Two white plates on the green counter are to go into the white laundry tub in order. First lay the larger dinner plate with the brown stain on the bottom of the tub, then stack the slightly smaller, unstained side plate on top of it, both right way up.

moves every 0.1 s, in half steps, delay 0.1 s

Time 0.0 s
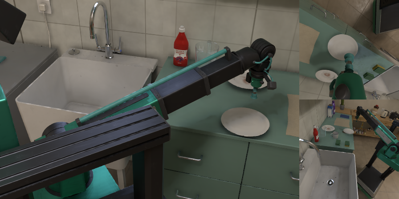C534 R595688530500600500412500452040e573646521

hold
R501500508
R504502518
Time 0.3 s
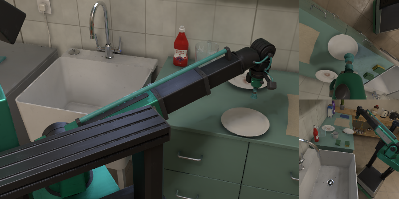C534 R595688530500600500412500452040e573646521

R508504535
R512506553
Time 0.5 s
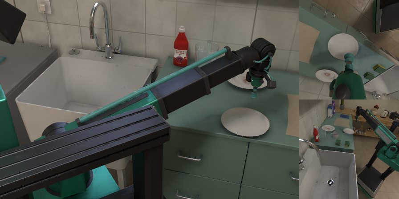C534 R595688532500600500412500452040e573647522

R518508575498500500500
R522510590
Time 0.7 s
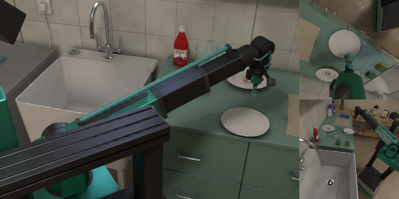C534 R597689538500600500412500452040e574647527

R525510604498500500500
R526512610
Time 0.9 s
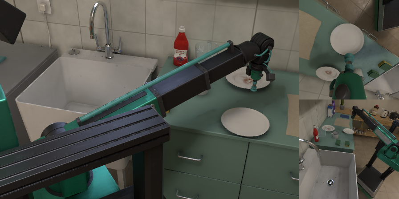C534 R599690548500600499412499452040e577648535

R526512612498500500500
R526512612
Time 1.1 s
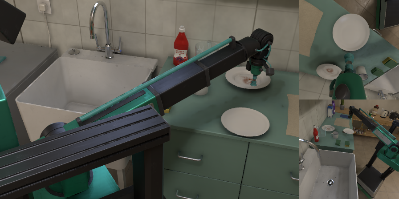C534 R602691560500600498412499452040e580649545

R526514610498500502500
R526514610498500502500
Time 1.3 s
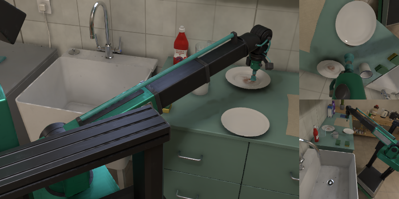C534 R604692568500600497412498452040e583649557

R526516616496500500500
R526516612
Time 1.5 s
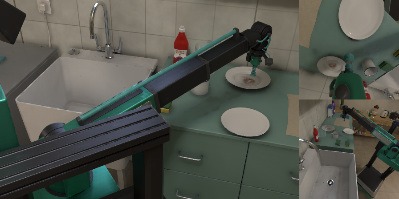C534 R607694582499600496412497452040e587651568

R526518612498500500500
R526520610498500502500
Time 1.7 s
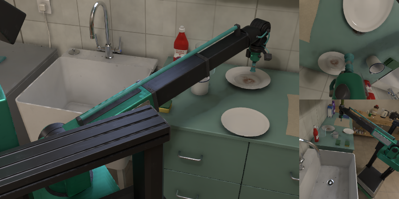C534 R610696594499600495412497452040e590652579

R526522612496500502500
R526524610496500500500
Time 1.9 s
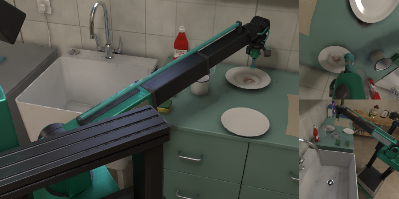C534 R613698606498600494412495452040e594654590

R526530610496500500500
R525536606496500500500
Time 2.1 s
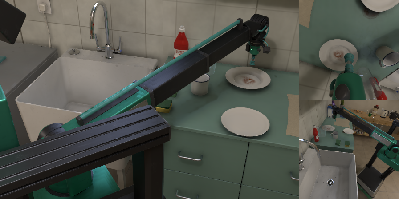C534 R615701617498600492412494452040e597656602

R523544604494500503500
R523552600494500503500
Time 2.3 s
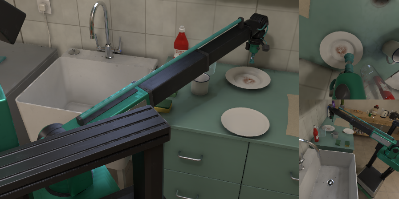C534 R618705628497600490412493453040e600659613

R519562588494500501500
R518570575496500500500
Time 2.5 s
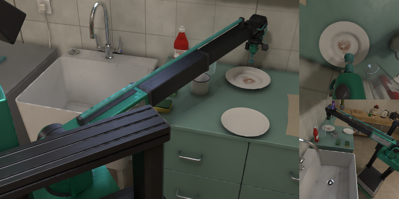C534 R621711638496599488412491453040e604664624

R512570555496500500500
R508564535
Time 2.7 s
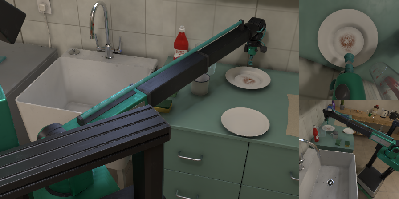C534 R622718645496599486412490453040e606670633

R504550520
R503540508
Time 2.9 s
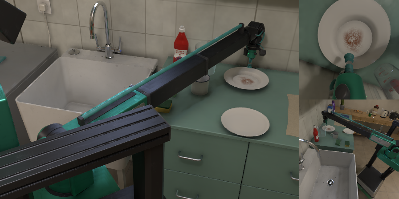C534 R623724648496599485412490453040e607676637

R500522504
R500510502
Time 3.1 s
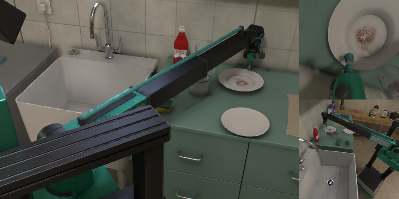C534 R623728649496599486412490453040e607680638

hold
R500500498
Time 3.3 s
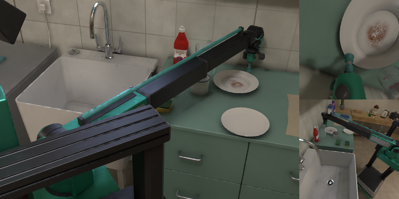C534 R623729649496599486412490453040e607682639

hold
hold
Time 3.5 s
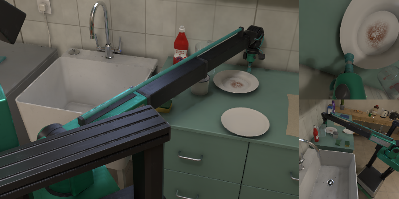C534 R623729649496599486412490453040e607682638

R491500495
R479500490
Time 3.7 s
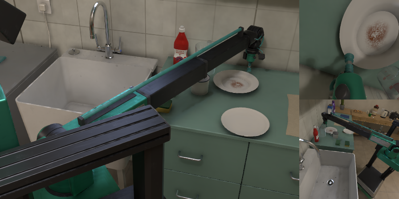C534 R623729649496599486412490453040e607682638

R464500484
R455500477
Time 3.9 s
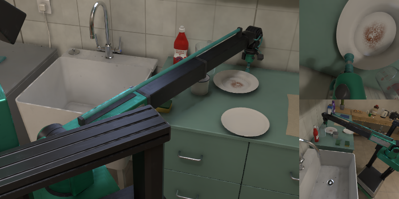C534 R620729648496599486412490453040e605682637

R451502473
R449506473
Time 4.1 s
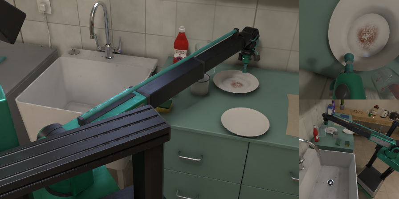C534 R616729645496599486412490453040e601682635

R455516479
R466524482500500502460
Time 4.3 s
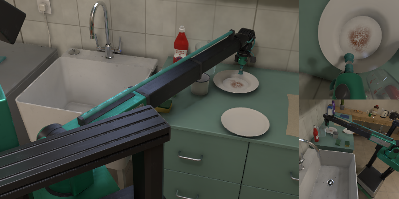C534 R610730642496599486412490453040e596682632

R479530490
R489532495
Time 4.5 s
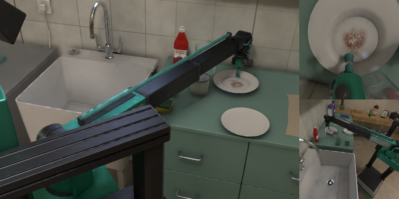C534 R607732641496599486412489453040e592684630

R496528498
R498522498
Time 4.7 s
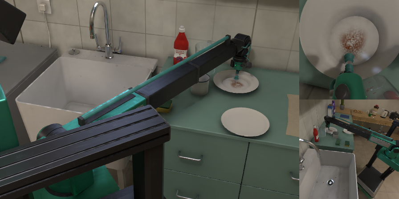C534 R606735641495599486412489453040e591688629

R498518500
R500512502
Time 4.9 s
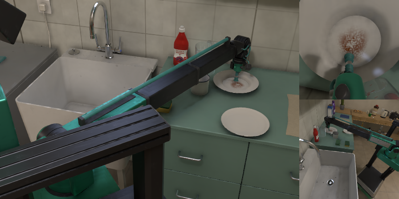C534 R606738640495599486412489453000e591690629

R500506502
hold
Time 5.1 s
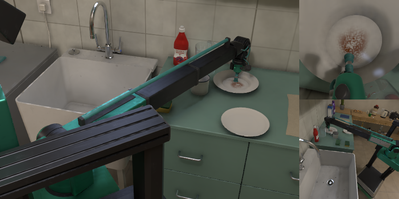C534 R606739640496599486412489453000e591691629

R500504502
hold
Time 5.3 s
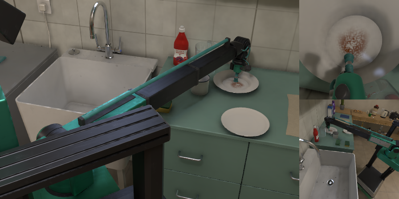C534 R606739640496599487412490453000e591691629

hold
R500496502
R500482502e500482504
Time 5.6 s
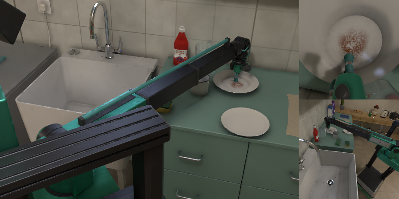C534 R606739640496599487412490453000e591691629

R500464502e500464504
R500446500e500448504
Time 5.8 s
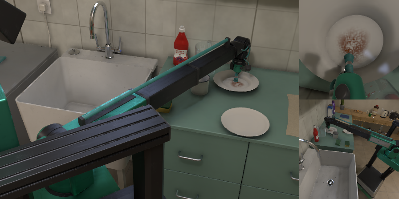C534 R606738640495599486412490453000e591690629

R500442500e500444502
R500444500e498444502
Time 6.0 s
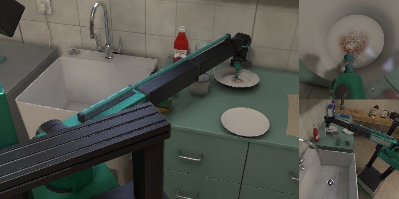C534 R606733641496599486412489453000e591685629

R500448500498500500500e500450502
R500454498e500456502
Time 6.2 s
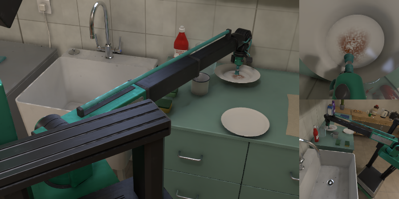C534 R606728641496599486412489453000e591679629

R500458500e498458502
R500454500e498454500
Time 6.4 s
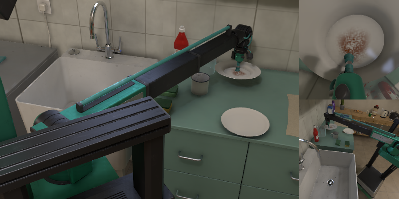C534 R606723641496599486412489453000e591675629

R500452500e500452500
R500450500e500450500
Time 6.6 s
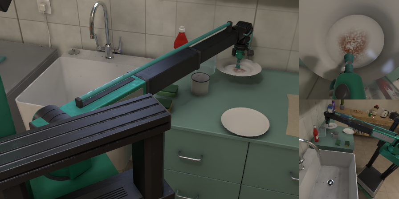C534 R606719641496599486412489453000e591670629

R500454500e500454500
R500464500e498464500
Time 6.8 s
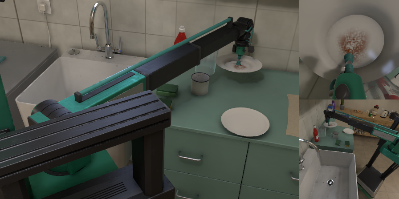C534 R606713641495599486412489453000e591666629

R498480498
hold
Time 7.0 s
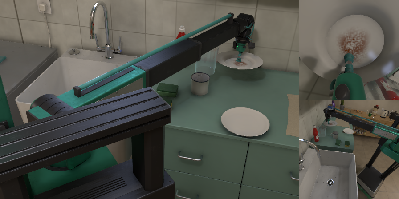C534 R606709641496599486412489453000e591662629

R500496500
hold
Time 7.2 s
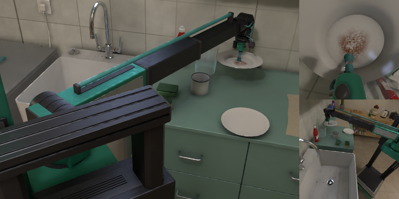C534 R606709640496599486412489453000e591661629

hold
R493496491
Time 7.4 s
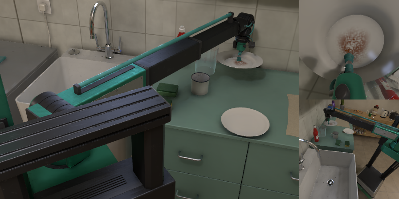C534 R606709641496599486412489453000e591661629

R484496480
R468494463
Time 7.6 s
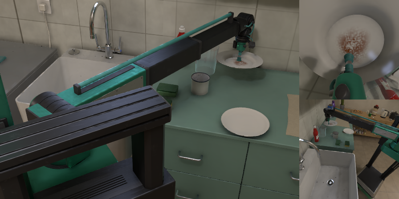C534 R606709640495599486412489453000e591661629

R455494451
R437492440
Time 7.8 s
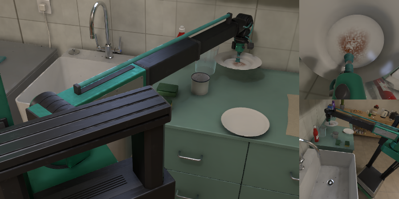C534 R603709637496599486412489453000e588661626

R423492438
R407490441
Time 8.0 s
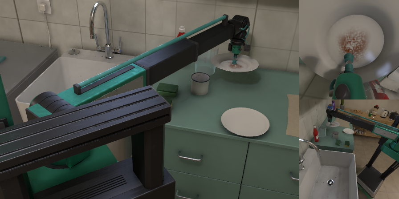C534 R597709631496599486412489453000e582661620

R396490449
R390490463
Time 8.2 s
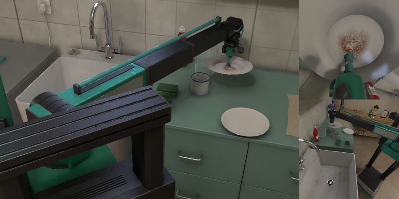C534 R588708624496599486412489453000e573660613

R387490478
R385492492
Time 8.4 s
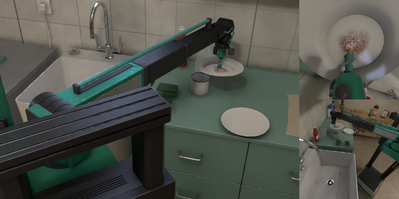C534 R577707620496599486412490453000e562659609

R386494502
R383494512
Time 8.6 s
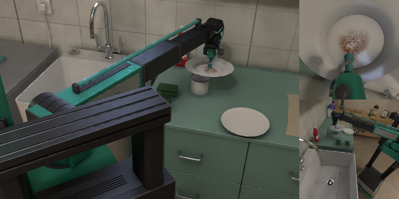C534 R565707619496599486412490453000e551659607

R383496518
R384500524
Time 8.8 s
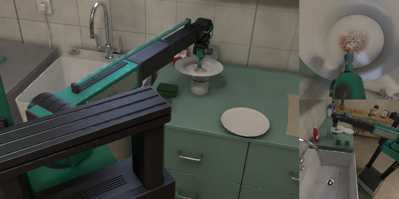C534 R553706620496599486412489453000e540659607

R384504528
R389506530
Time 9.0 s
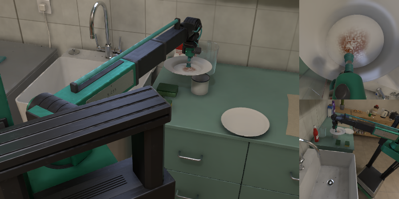C534 R541707623496599486412489453000e529659609

R389508530
R389510532
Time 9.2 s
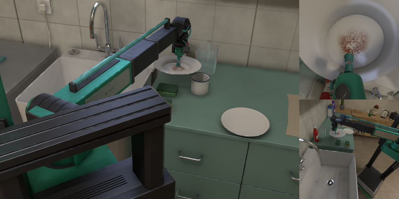C534 R529707626496599486412489453000e519660611

R389514532
R389518534
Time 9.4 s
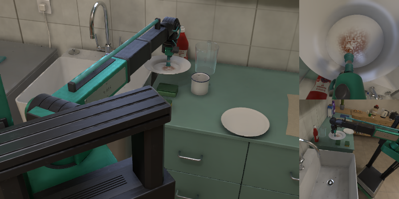C534 R518709629496599486412489453000e508661614

R391520536
R393524535
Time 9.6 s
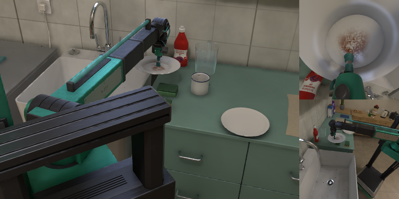C534 R506711633496599485412489453000e498663617

R391528536
R393534535
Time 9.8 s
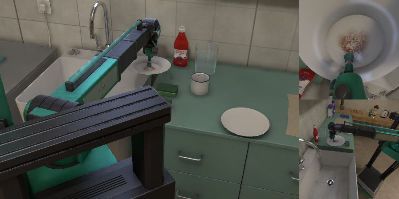C534 R495714636496599486412489453000e489665620

R397536535
R397544537
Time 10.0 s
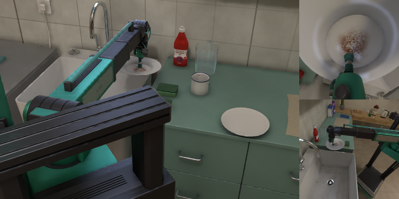C534 R484717640496599485412489453000e479668623

R403550534
R409562534
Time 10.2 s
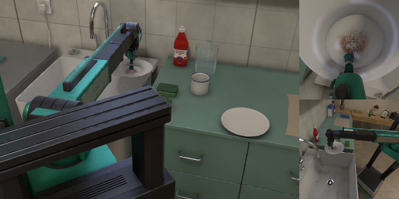C534 R474722644496599486412489453000e470672626

R417570533
R427582530
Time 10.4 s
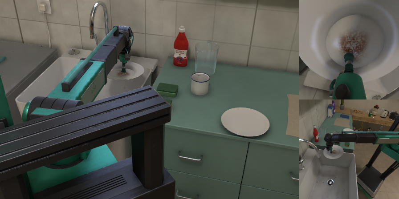C534 R464728647496599486412489453000e462678630

R436592525
R454602521
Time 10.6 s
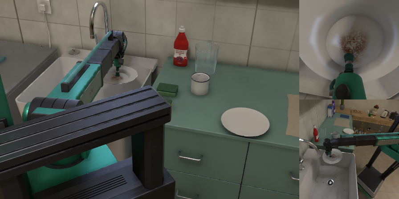C534 R456737650496599485412489453000e455685633

R467604516
R481610512
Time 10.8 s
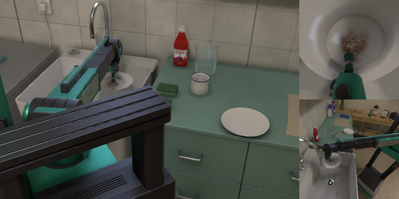C534 R451747653496599486412489453000e450695635

R489610509
R499612506
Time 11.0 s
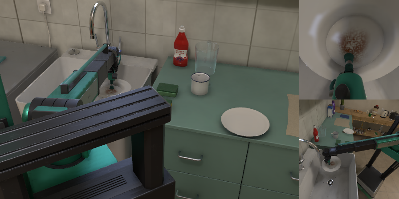C534 R449759654496599486412489453000e448705637

R502614504
R508614501
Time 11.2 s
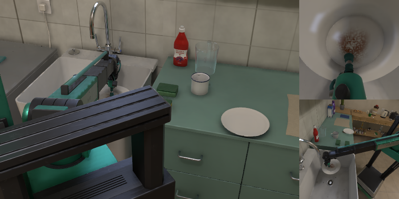C534 R448771655496599486412489453000e448716638

R508612501
R510604501
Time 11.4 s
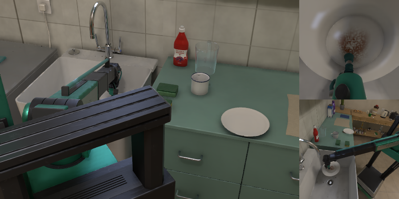C534 R449780655496599486412489453000e449727639

R510596499
R508588499
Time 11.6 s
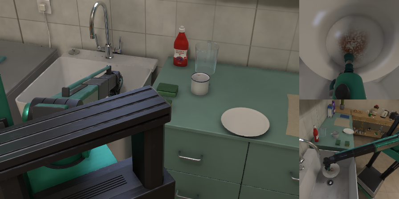C534 R450795655495599486412489453000e450737639

R506576499
R506566499
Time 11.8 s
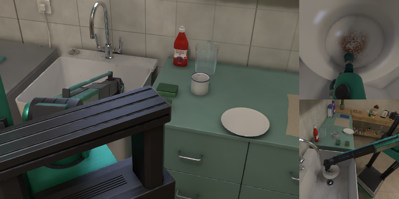C534 R451804655495599486412489453000e450746639

R504556500
R502546500
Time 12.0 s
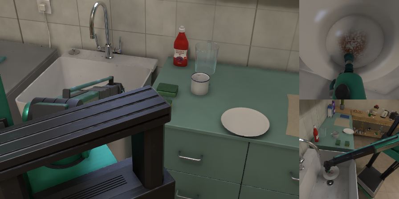C534 R451812655496599486412489453000e451752640

R502536500
R502524500
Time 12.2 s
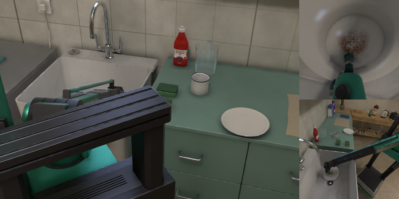C534 R452817655496599486412489453000e451757640

R500514500
hold
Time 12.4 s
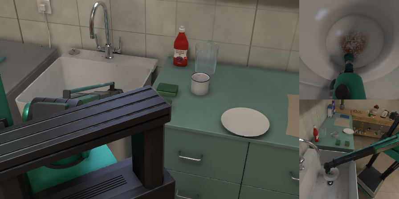C534 R452820655496599486412489453000e451760640

hold
hold
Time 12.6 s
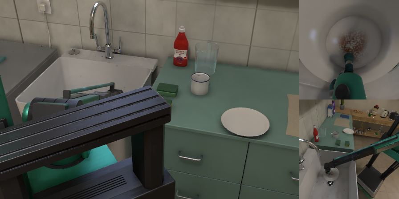C534 R452821655496599486412490453000e451761640

R500504502500500500530
hold
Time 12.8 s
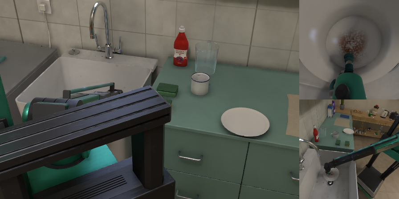C534 R452821655496599486412490453000e451761640

R500504500498500500500
hold
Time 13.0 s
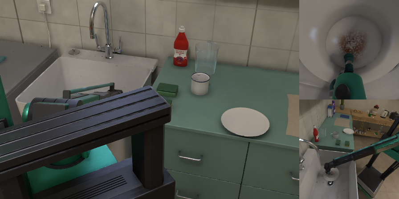C534 R452821655496599487412490453000e451761640

hold
hold
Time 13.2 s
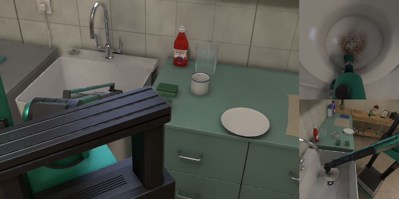C534 R452821655496599486412489453040e451761640

R500494500
R500482500
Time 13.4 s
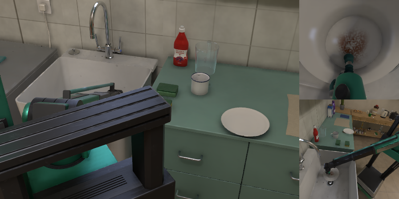C534 R452821655496599486412489453040e451761640

R502462500
R502444498
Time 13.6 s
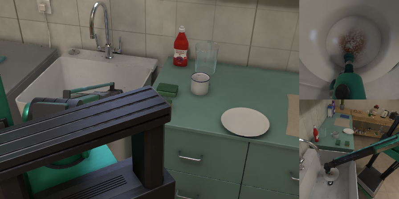C534 R452820655496599486412489453040e451760640

R505426491
R508406485
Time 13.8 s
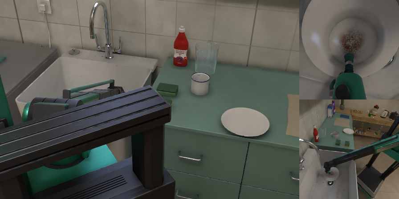C534 R452814655496599486412489453040e451755640

R512392481
R516390476
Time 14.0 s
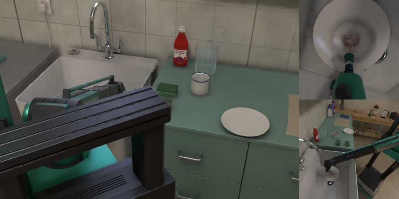C534 R453805653496599486412489453040e452746638

R519388472
R521386470
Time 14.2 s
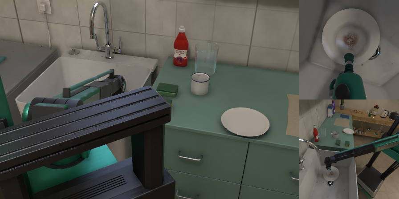C534 R454794651496599486412489453040e453736635

R523388467
R526392465
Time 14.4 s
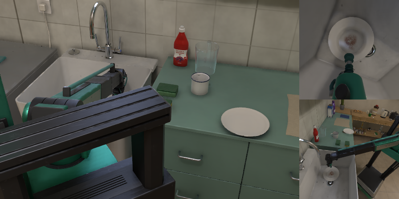C534 R456782648496599486412489453040e455725632

R530392465
R534394462
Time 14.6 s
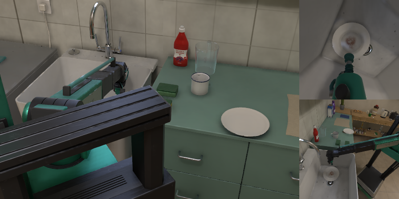C534 R459771644496599486412489453040e457715628

R540398460
R550400457
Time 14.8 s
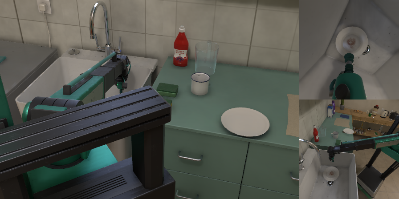C534 R462760641496599486412489453040e460705624

R558408456
R563414453
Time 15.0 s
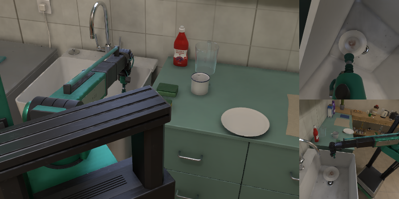C534 R467749636495599486412489453040e464696619

R571424450
R579430447
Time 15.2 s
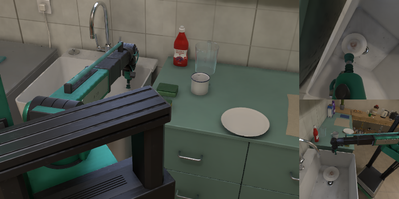C534 R474740631495599486412489453040e470688614

R585438447502500500500
R589446446
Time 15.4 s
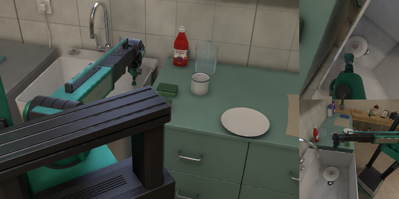C534 R482733626495599486412489453040e477681609

R595454444
R597458445500500498500
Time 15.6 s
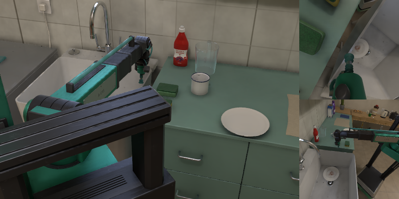C534 R491727620495599487412490453040e484676603

R599462445
R599466445
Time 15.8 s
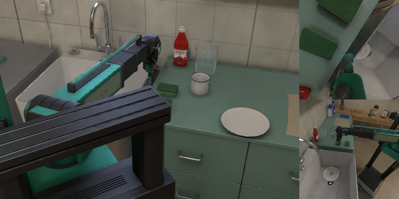C534 R501723615496599487412490453040e493672598

R601468445
R599472445
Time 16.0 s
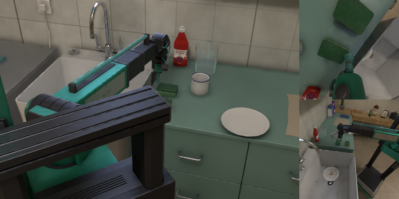C534 R511719609496599487412490453040e501669593

R601474445502500500500
R601474445
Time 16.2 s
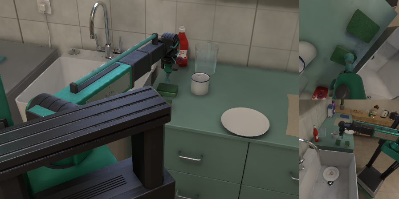C534 R521716603496599487412490453040e510667588

R603476445
R603478445500500498500
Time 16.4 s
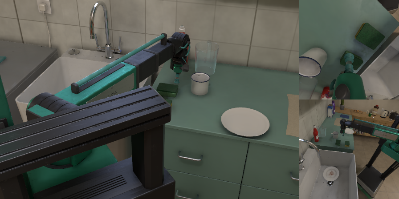C534 R532713597496599488412491453040e519664583

R603480447
R603482447502500498500
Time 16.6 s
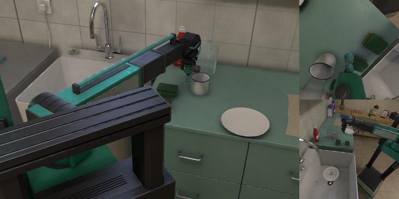C534 R543711592496599488412491453040e528662578

R605486445
R605490445
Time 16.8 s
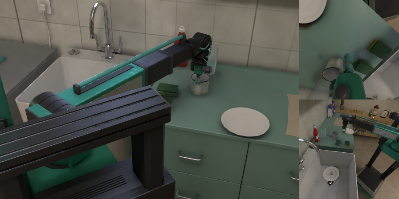C534 R553709586496599489412491453040e538661574

R603496445
R603502445
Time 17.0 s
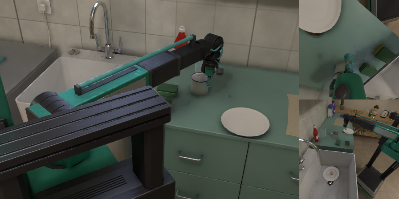C534 R564708580496599489412492453040e547660569

R603512445502500498500
R599526449
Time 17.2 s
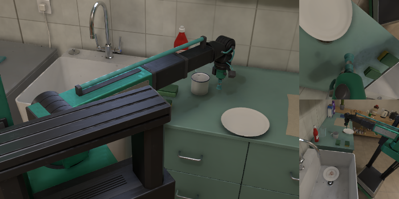C534 R575708574496599489412492453040e557660564

R593540452
R580554459
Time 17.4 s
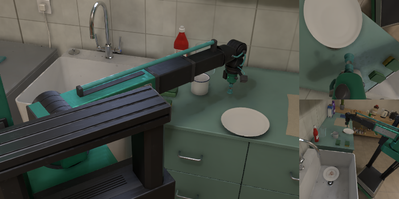C534 R585710569497599490412493453040e566662559

R565562465500500500500
R544562475
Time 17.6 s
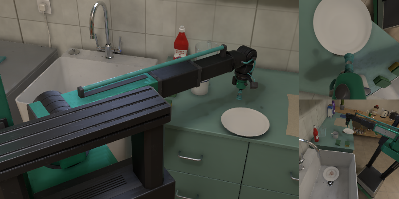C534 R594716564497599490412493453040e574666556

R527552485
R512540495
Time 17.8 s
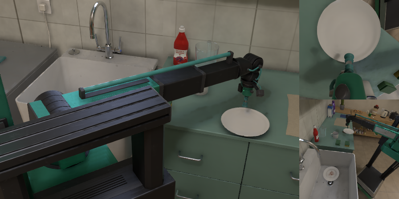C534 R599722562497599490412492453040e579672553

R506526497
hold
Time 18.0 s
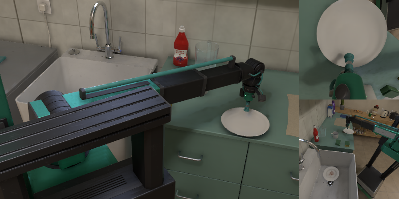C534 R600727561497599490412493453040e581676553

hold
hold
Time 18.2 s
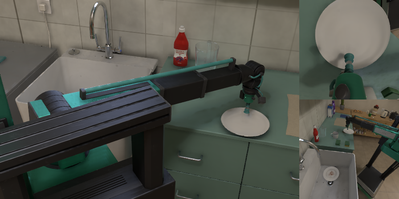C534 R601728561497599490412493453040e581677553

hold
R500508500
R498516500500500500460
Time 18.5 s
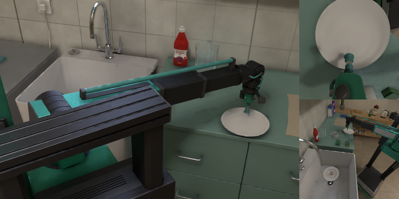C534 R601728561497599490412493453040e581677553

R498526500
R500530500
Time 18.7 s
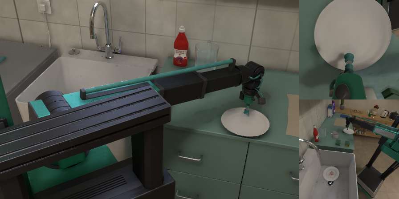C534 R601730561497599490412493453040e581679553

R500530500
R500528500
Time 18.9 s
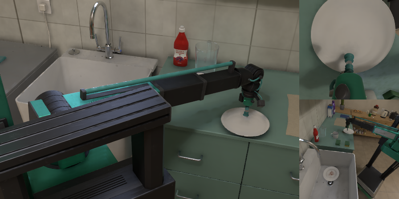C534 R601733561497599490412493453000e581681553

R500522500
R500518500
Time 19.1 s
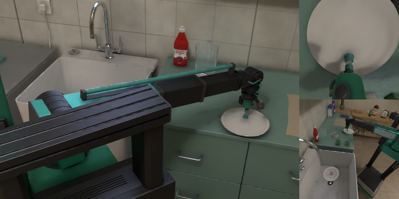C534 R601736561497599490412493453000e581684553

R500512500
R500510500
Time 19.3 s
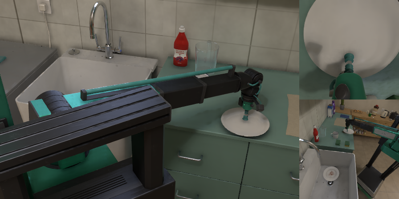C534 R601738561497599490412493453000e581686553

hold
hold
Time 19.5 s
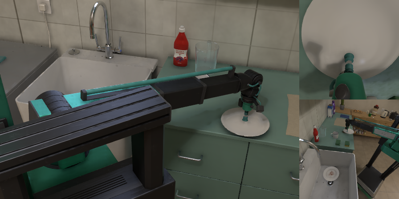C534 R601738561497599490412493453000e581686553

hold
R500492502
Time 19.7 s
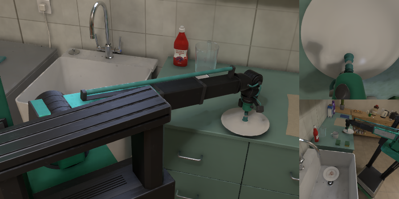C534 R601738561497600491412493453000e581687552

R500480502
R500462500
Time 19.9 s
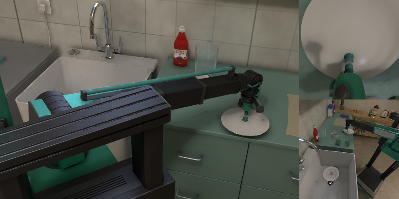C534 R601738561497600491412493453000e581686552

R498450500
R500450500
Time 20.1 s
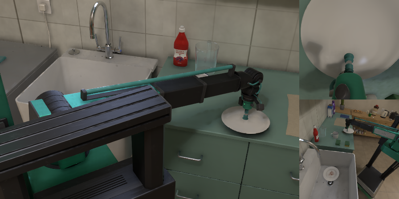C534 R601735561497600490412493453000e581684553

R500464500
R500480500
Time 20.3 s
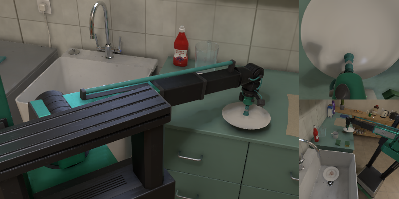C534 R600730561497600491412493453000e581679553

hold
hold
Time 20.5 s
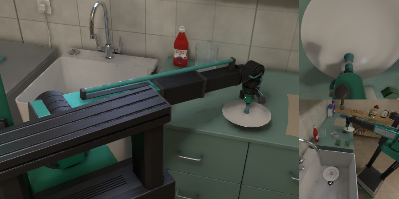C534 R601728561497600491412493453000e581677553

R500498500
R498498500
R488496501
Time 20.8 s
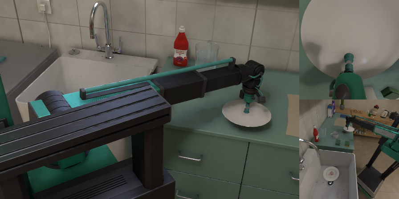C534 R601728561497600491412493453000e581677553

R475494507
R457490513
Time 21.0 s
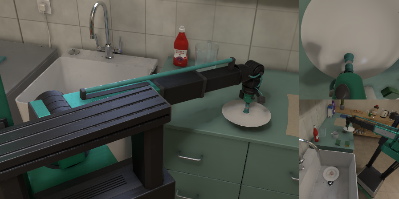C534 R600728561497600491412493453000e580677553

R437488517
R418486523
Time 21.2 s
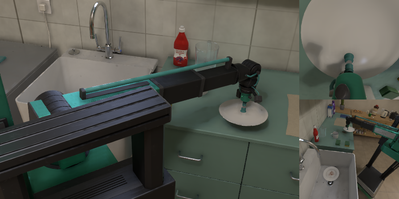C534 R596727562497600490412493453000e576676554

R404484526
R393482532
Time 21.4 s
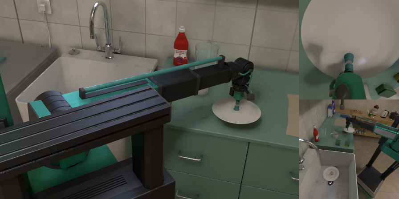C534 R588726564497600490412493453000e569675555

R391482532
R387482534
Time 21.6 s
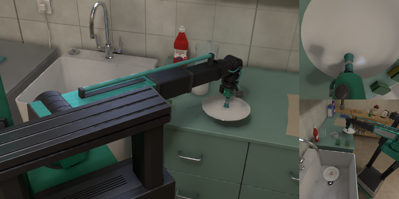C534 R577724567497600490412493453000e558674557

R387484536
R390484540
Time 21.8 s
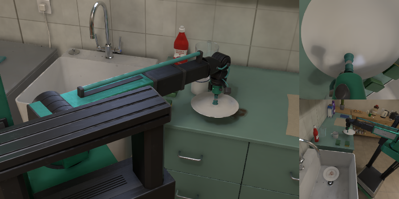C534 R566723571497600490412493453000e548672560

R392486542
R392486544
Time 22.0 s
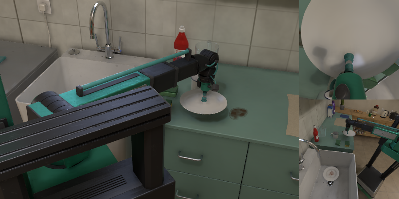C534 R554721575497599490412493453000e537671562

R390488546
R392488548
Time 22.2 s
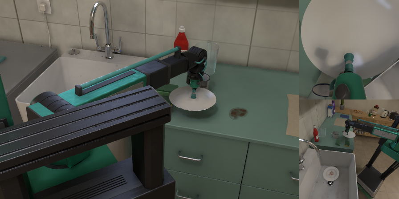C534 R546720578497599490412493453000e527670566

R393490552
R395492553
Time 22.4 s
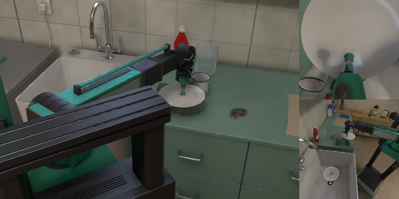C534 R532719584498600490412493453000e517669570

R395494555
R399496555
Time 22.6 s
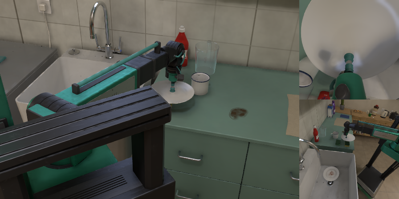C534 R521718590498599490412493453000e508669574

R397498557
R399502557
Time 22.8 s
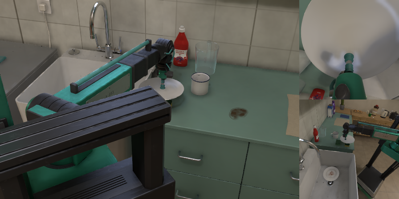C534 R510718596498599490412493453000e499668579

R398504561
R402506563
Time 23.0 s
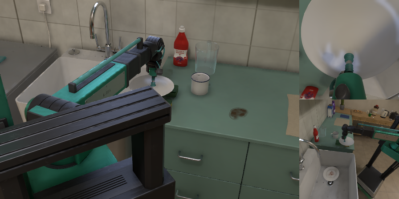C534 R503718600497599490412493453000e490669584

R400510565
R402514565
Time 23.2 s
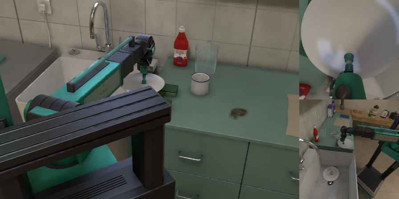C534 R490719608497599490412493453000e482669589

R406520564
R410528564
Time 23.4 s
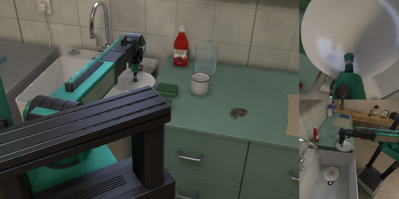C534 R479721615498599490412493453000e473671595

R410536566
R418548565
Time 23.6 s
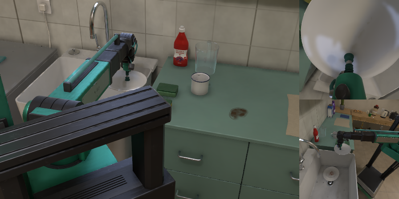C534 R472723620497599490412493453000e465673602

R424560564
R436572559
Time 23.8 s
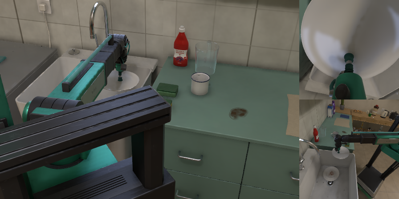C534 R461729628497599490412493453000e458677608

R447582554
R459594551
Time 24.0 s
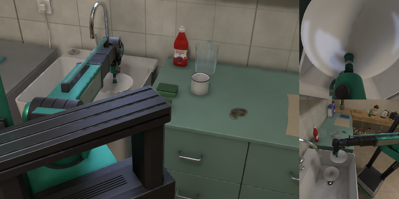C534 R456734633497599490412493453000e452684614

R469600548
R482602540
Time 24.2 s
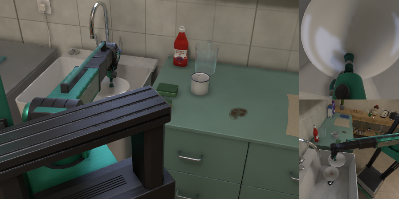C534 R451743638497599490412493453000e448693620

R491606533
R499610530
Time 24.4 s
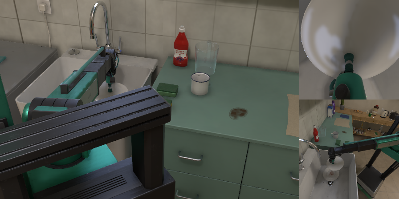C534 R448757644497599490412493453000e447702624

R503610528
R509612525
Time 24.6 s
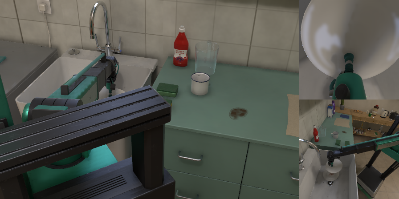C534 R447768647497599490412493453000e446712628

R510610521
R512604519
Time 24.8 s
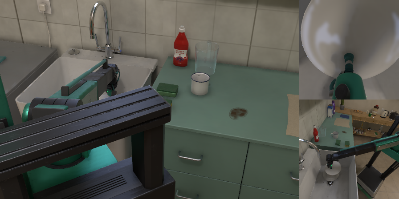C534 R448780650497600490412493453000e447723631

R512600515
R511588511
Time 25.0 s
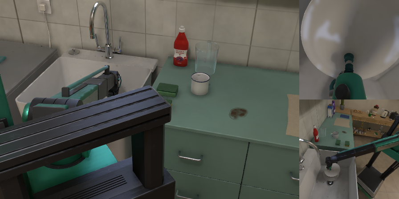C534 R449791652497599490412493453000e448733633

R509574507
R507564505
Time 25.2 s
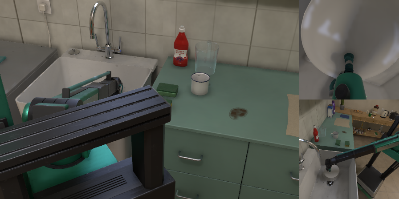C534 R450801653497600490412493453000e449742635

R505558506
R502546504
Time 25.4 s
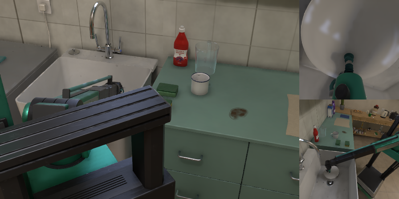C534 R451808654497600491412493453000e450749636

R502534502
R502522500
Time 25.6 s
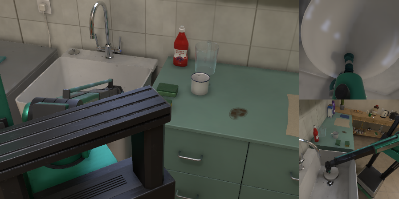C534 R451814654497600490412493453000e450754637

R500516500
hold
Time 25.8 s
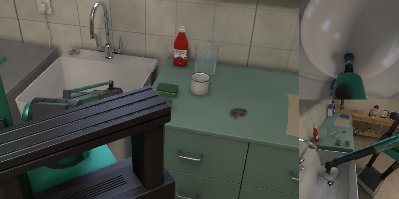C534 R452817654497600491412493453000e451757637

R500500500
hold
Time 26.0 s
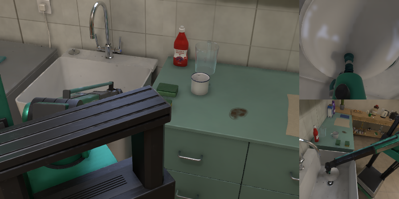C534 R452818654497600491412493453000e451757637

hold
R500502500498500500530
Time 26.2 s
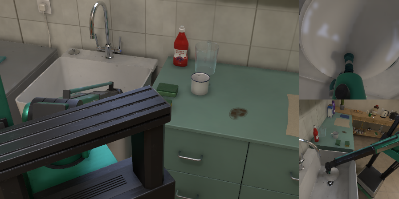C534 R452818654497600491412493453000e451757637

hold
hold
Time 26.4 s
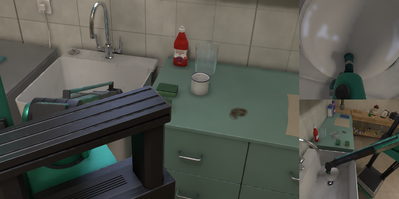C534 R452818654497600491412493453000e451758637

hold
R500500500500500500500
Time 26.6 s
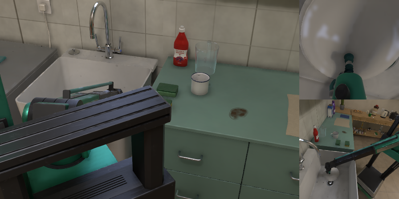C534 R452818654497599490412493453040e450758637

hold
R500494500
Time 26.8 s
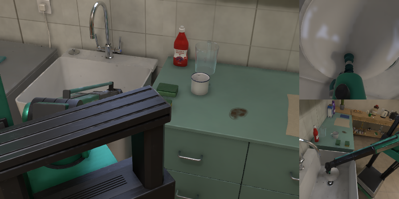C534 R452818654497600491412493453040e451758637

R500484500
R500466498
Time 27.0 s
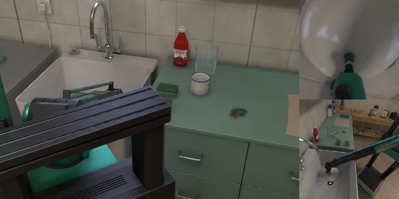C534 R452817654497600491412493453040e450757637

R500450496
R497432494
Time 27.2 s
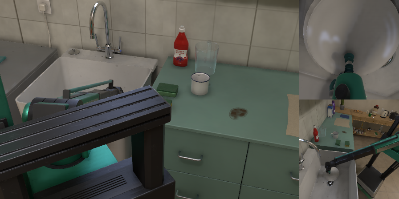C534 R452815654497600491412493453040e450755637

R497414492
R497398488
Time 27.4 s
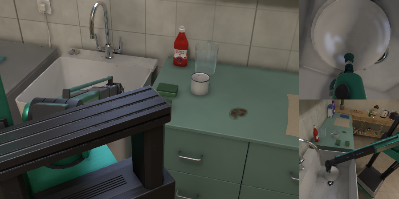C534 R451806653497600491412493453040e450749636

R496394484
R494392483
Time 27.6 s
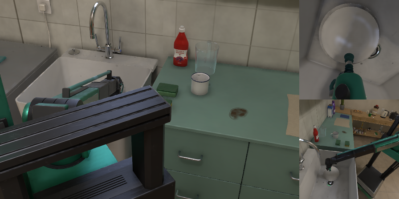C534 R451795652497600491412493453040e450739634

R494390481
R494388479
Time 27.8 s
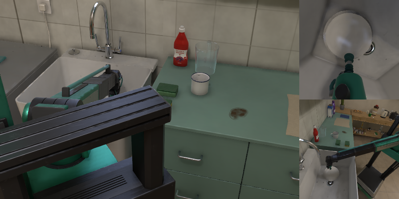C534 R450784650497600491412493453040e449729632

R494390479
R494392479
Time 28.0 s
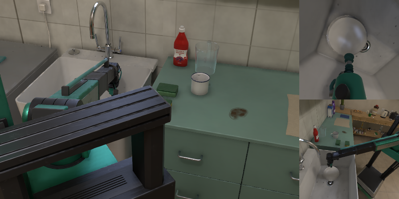C534 R450772648497600491412493453040e449719629

R493388477
R493392477
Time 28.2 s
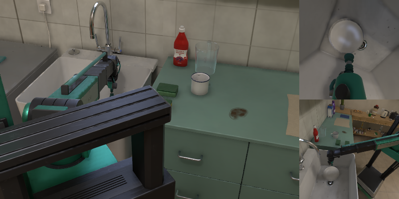C534 R449761646497600491412493453040e448709627

R494396479
R494406481
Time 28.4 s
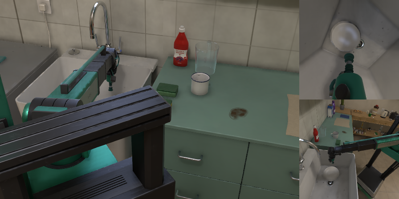C534 R449750643497600491412493453040e448699624

R494422483
R495442487
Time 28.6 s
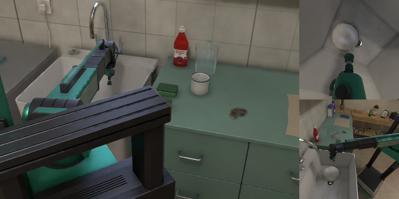C534 R448741641497600491412493453040e447690622

R497456490
R499474494
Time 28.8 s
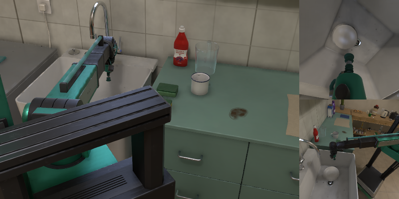C534 R447736640497600491412493453040e446684620

hold
hold
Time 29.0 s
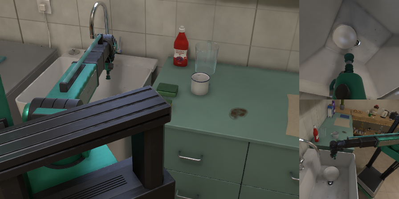C534 R447733639497600491412493453040e446681619

hold
hold
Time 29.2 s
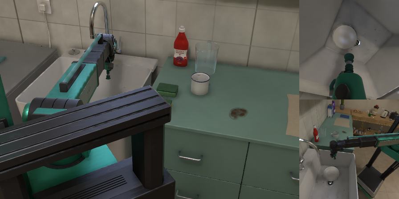C534 R447733639497600491412493453040e446681619

hold
hold
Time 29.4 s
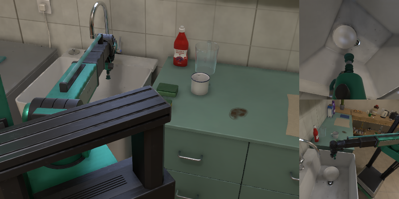C534 R447733639497600491412493453040e446681619

hold
hold
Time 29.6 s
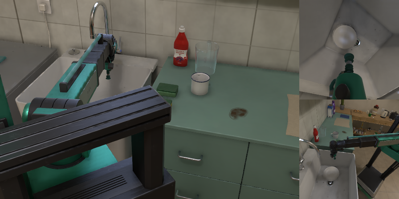C534 R447733639497600491412493453040e446681619

hold
hold
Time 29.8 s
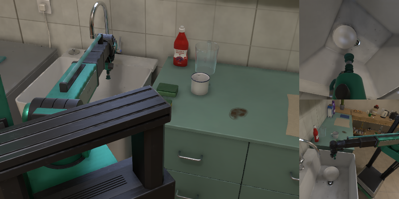C534 R447733639497600491412493453040e446681619

done
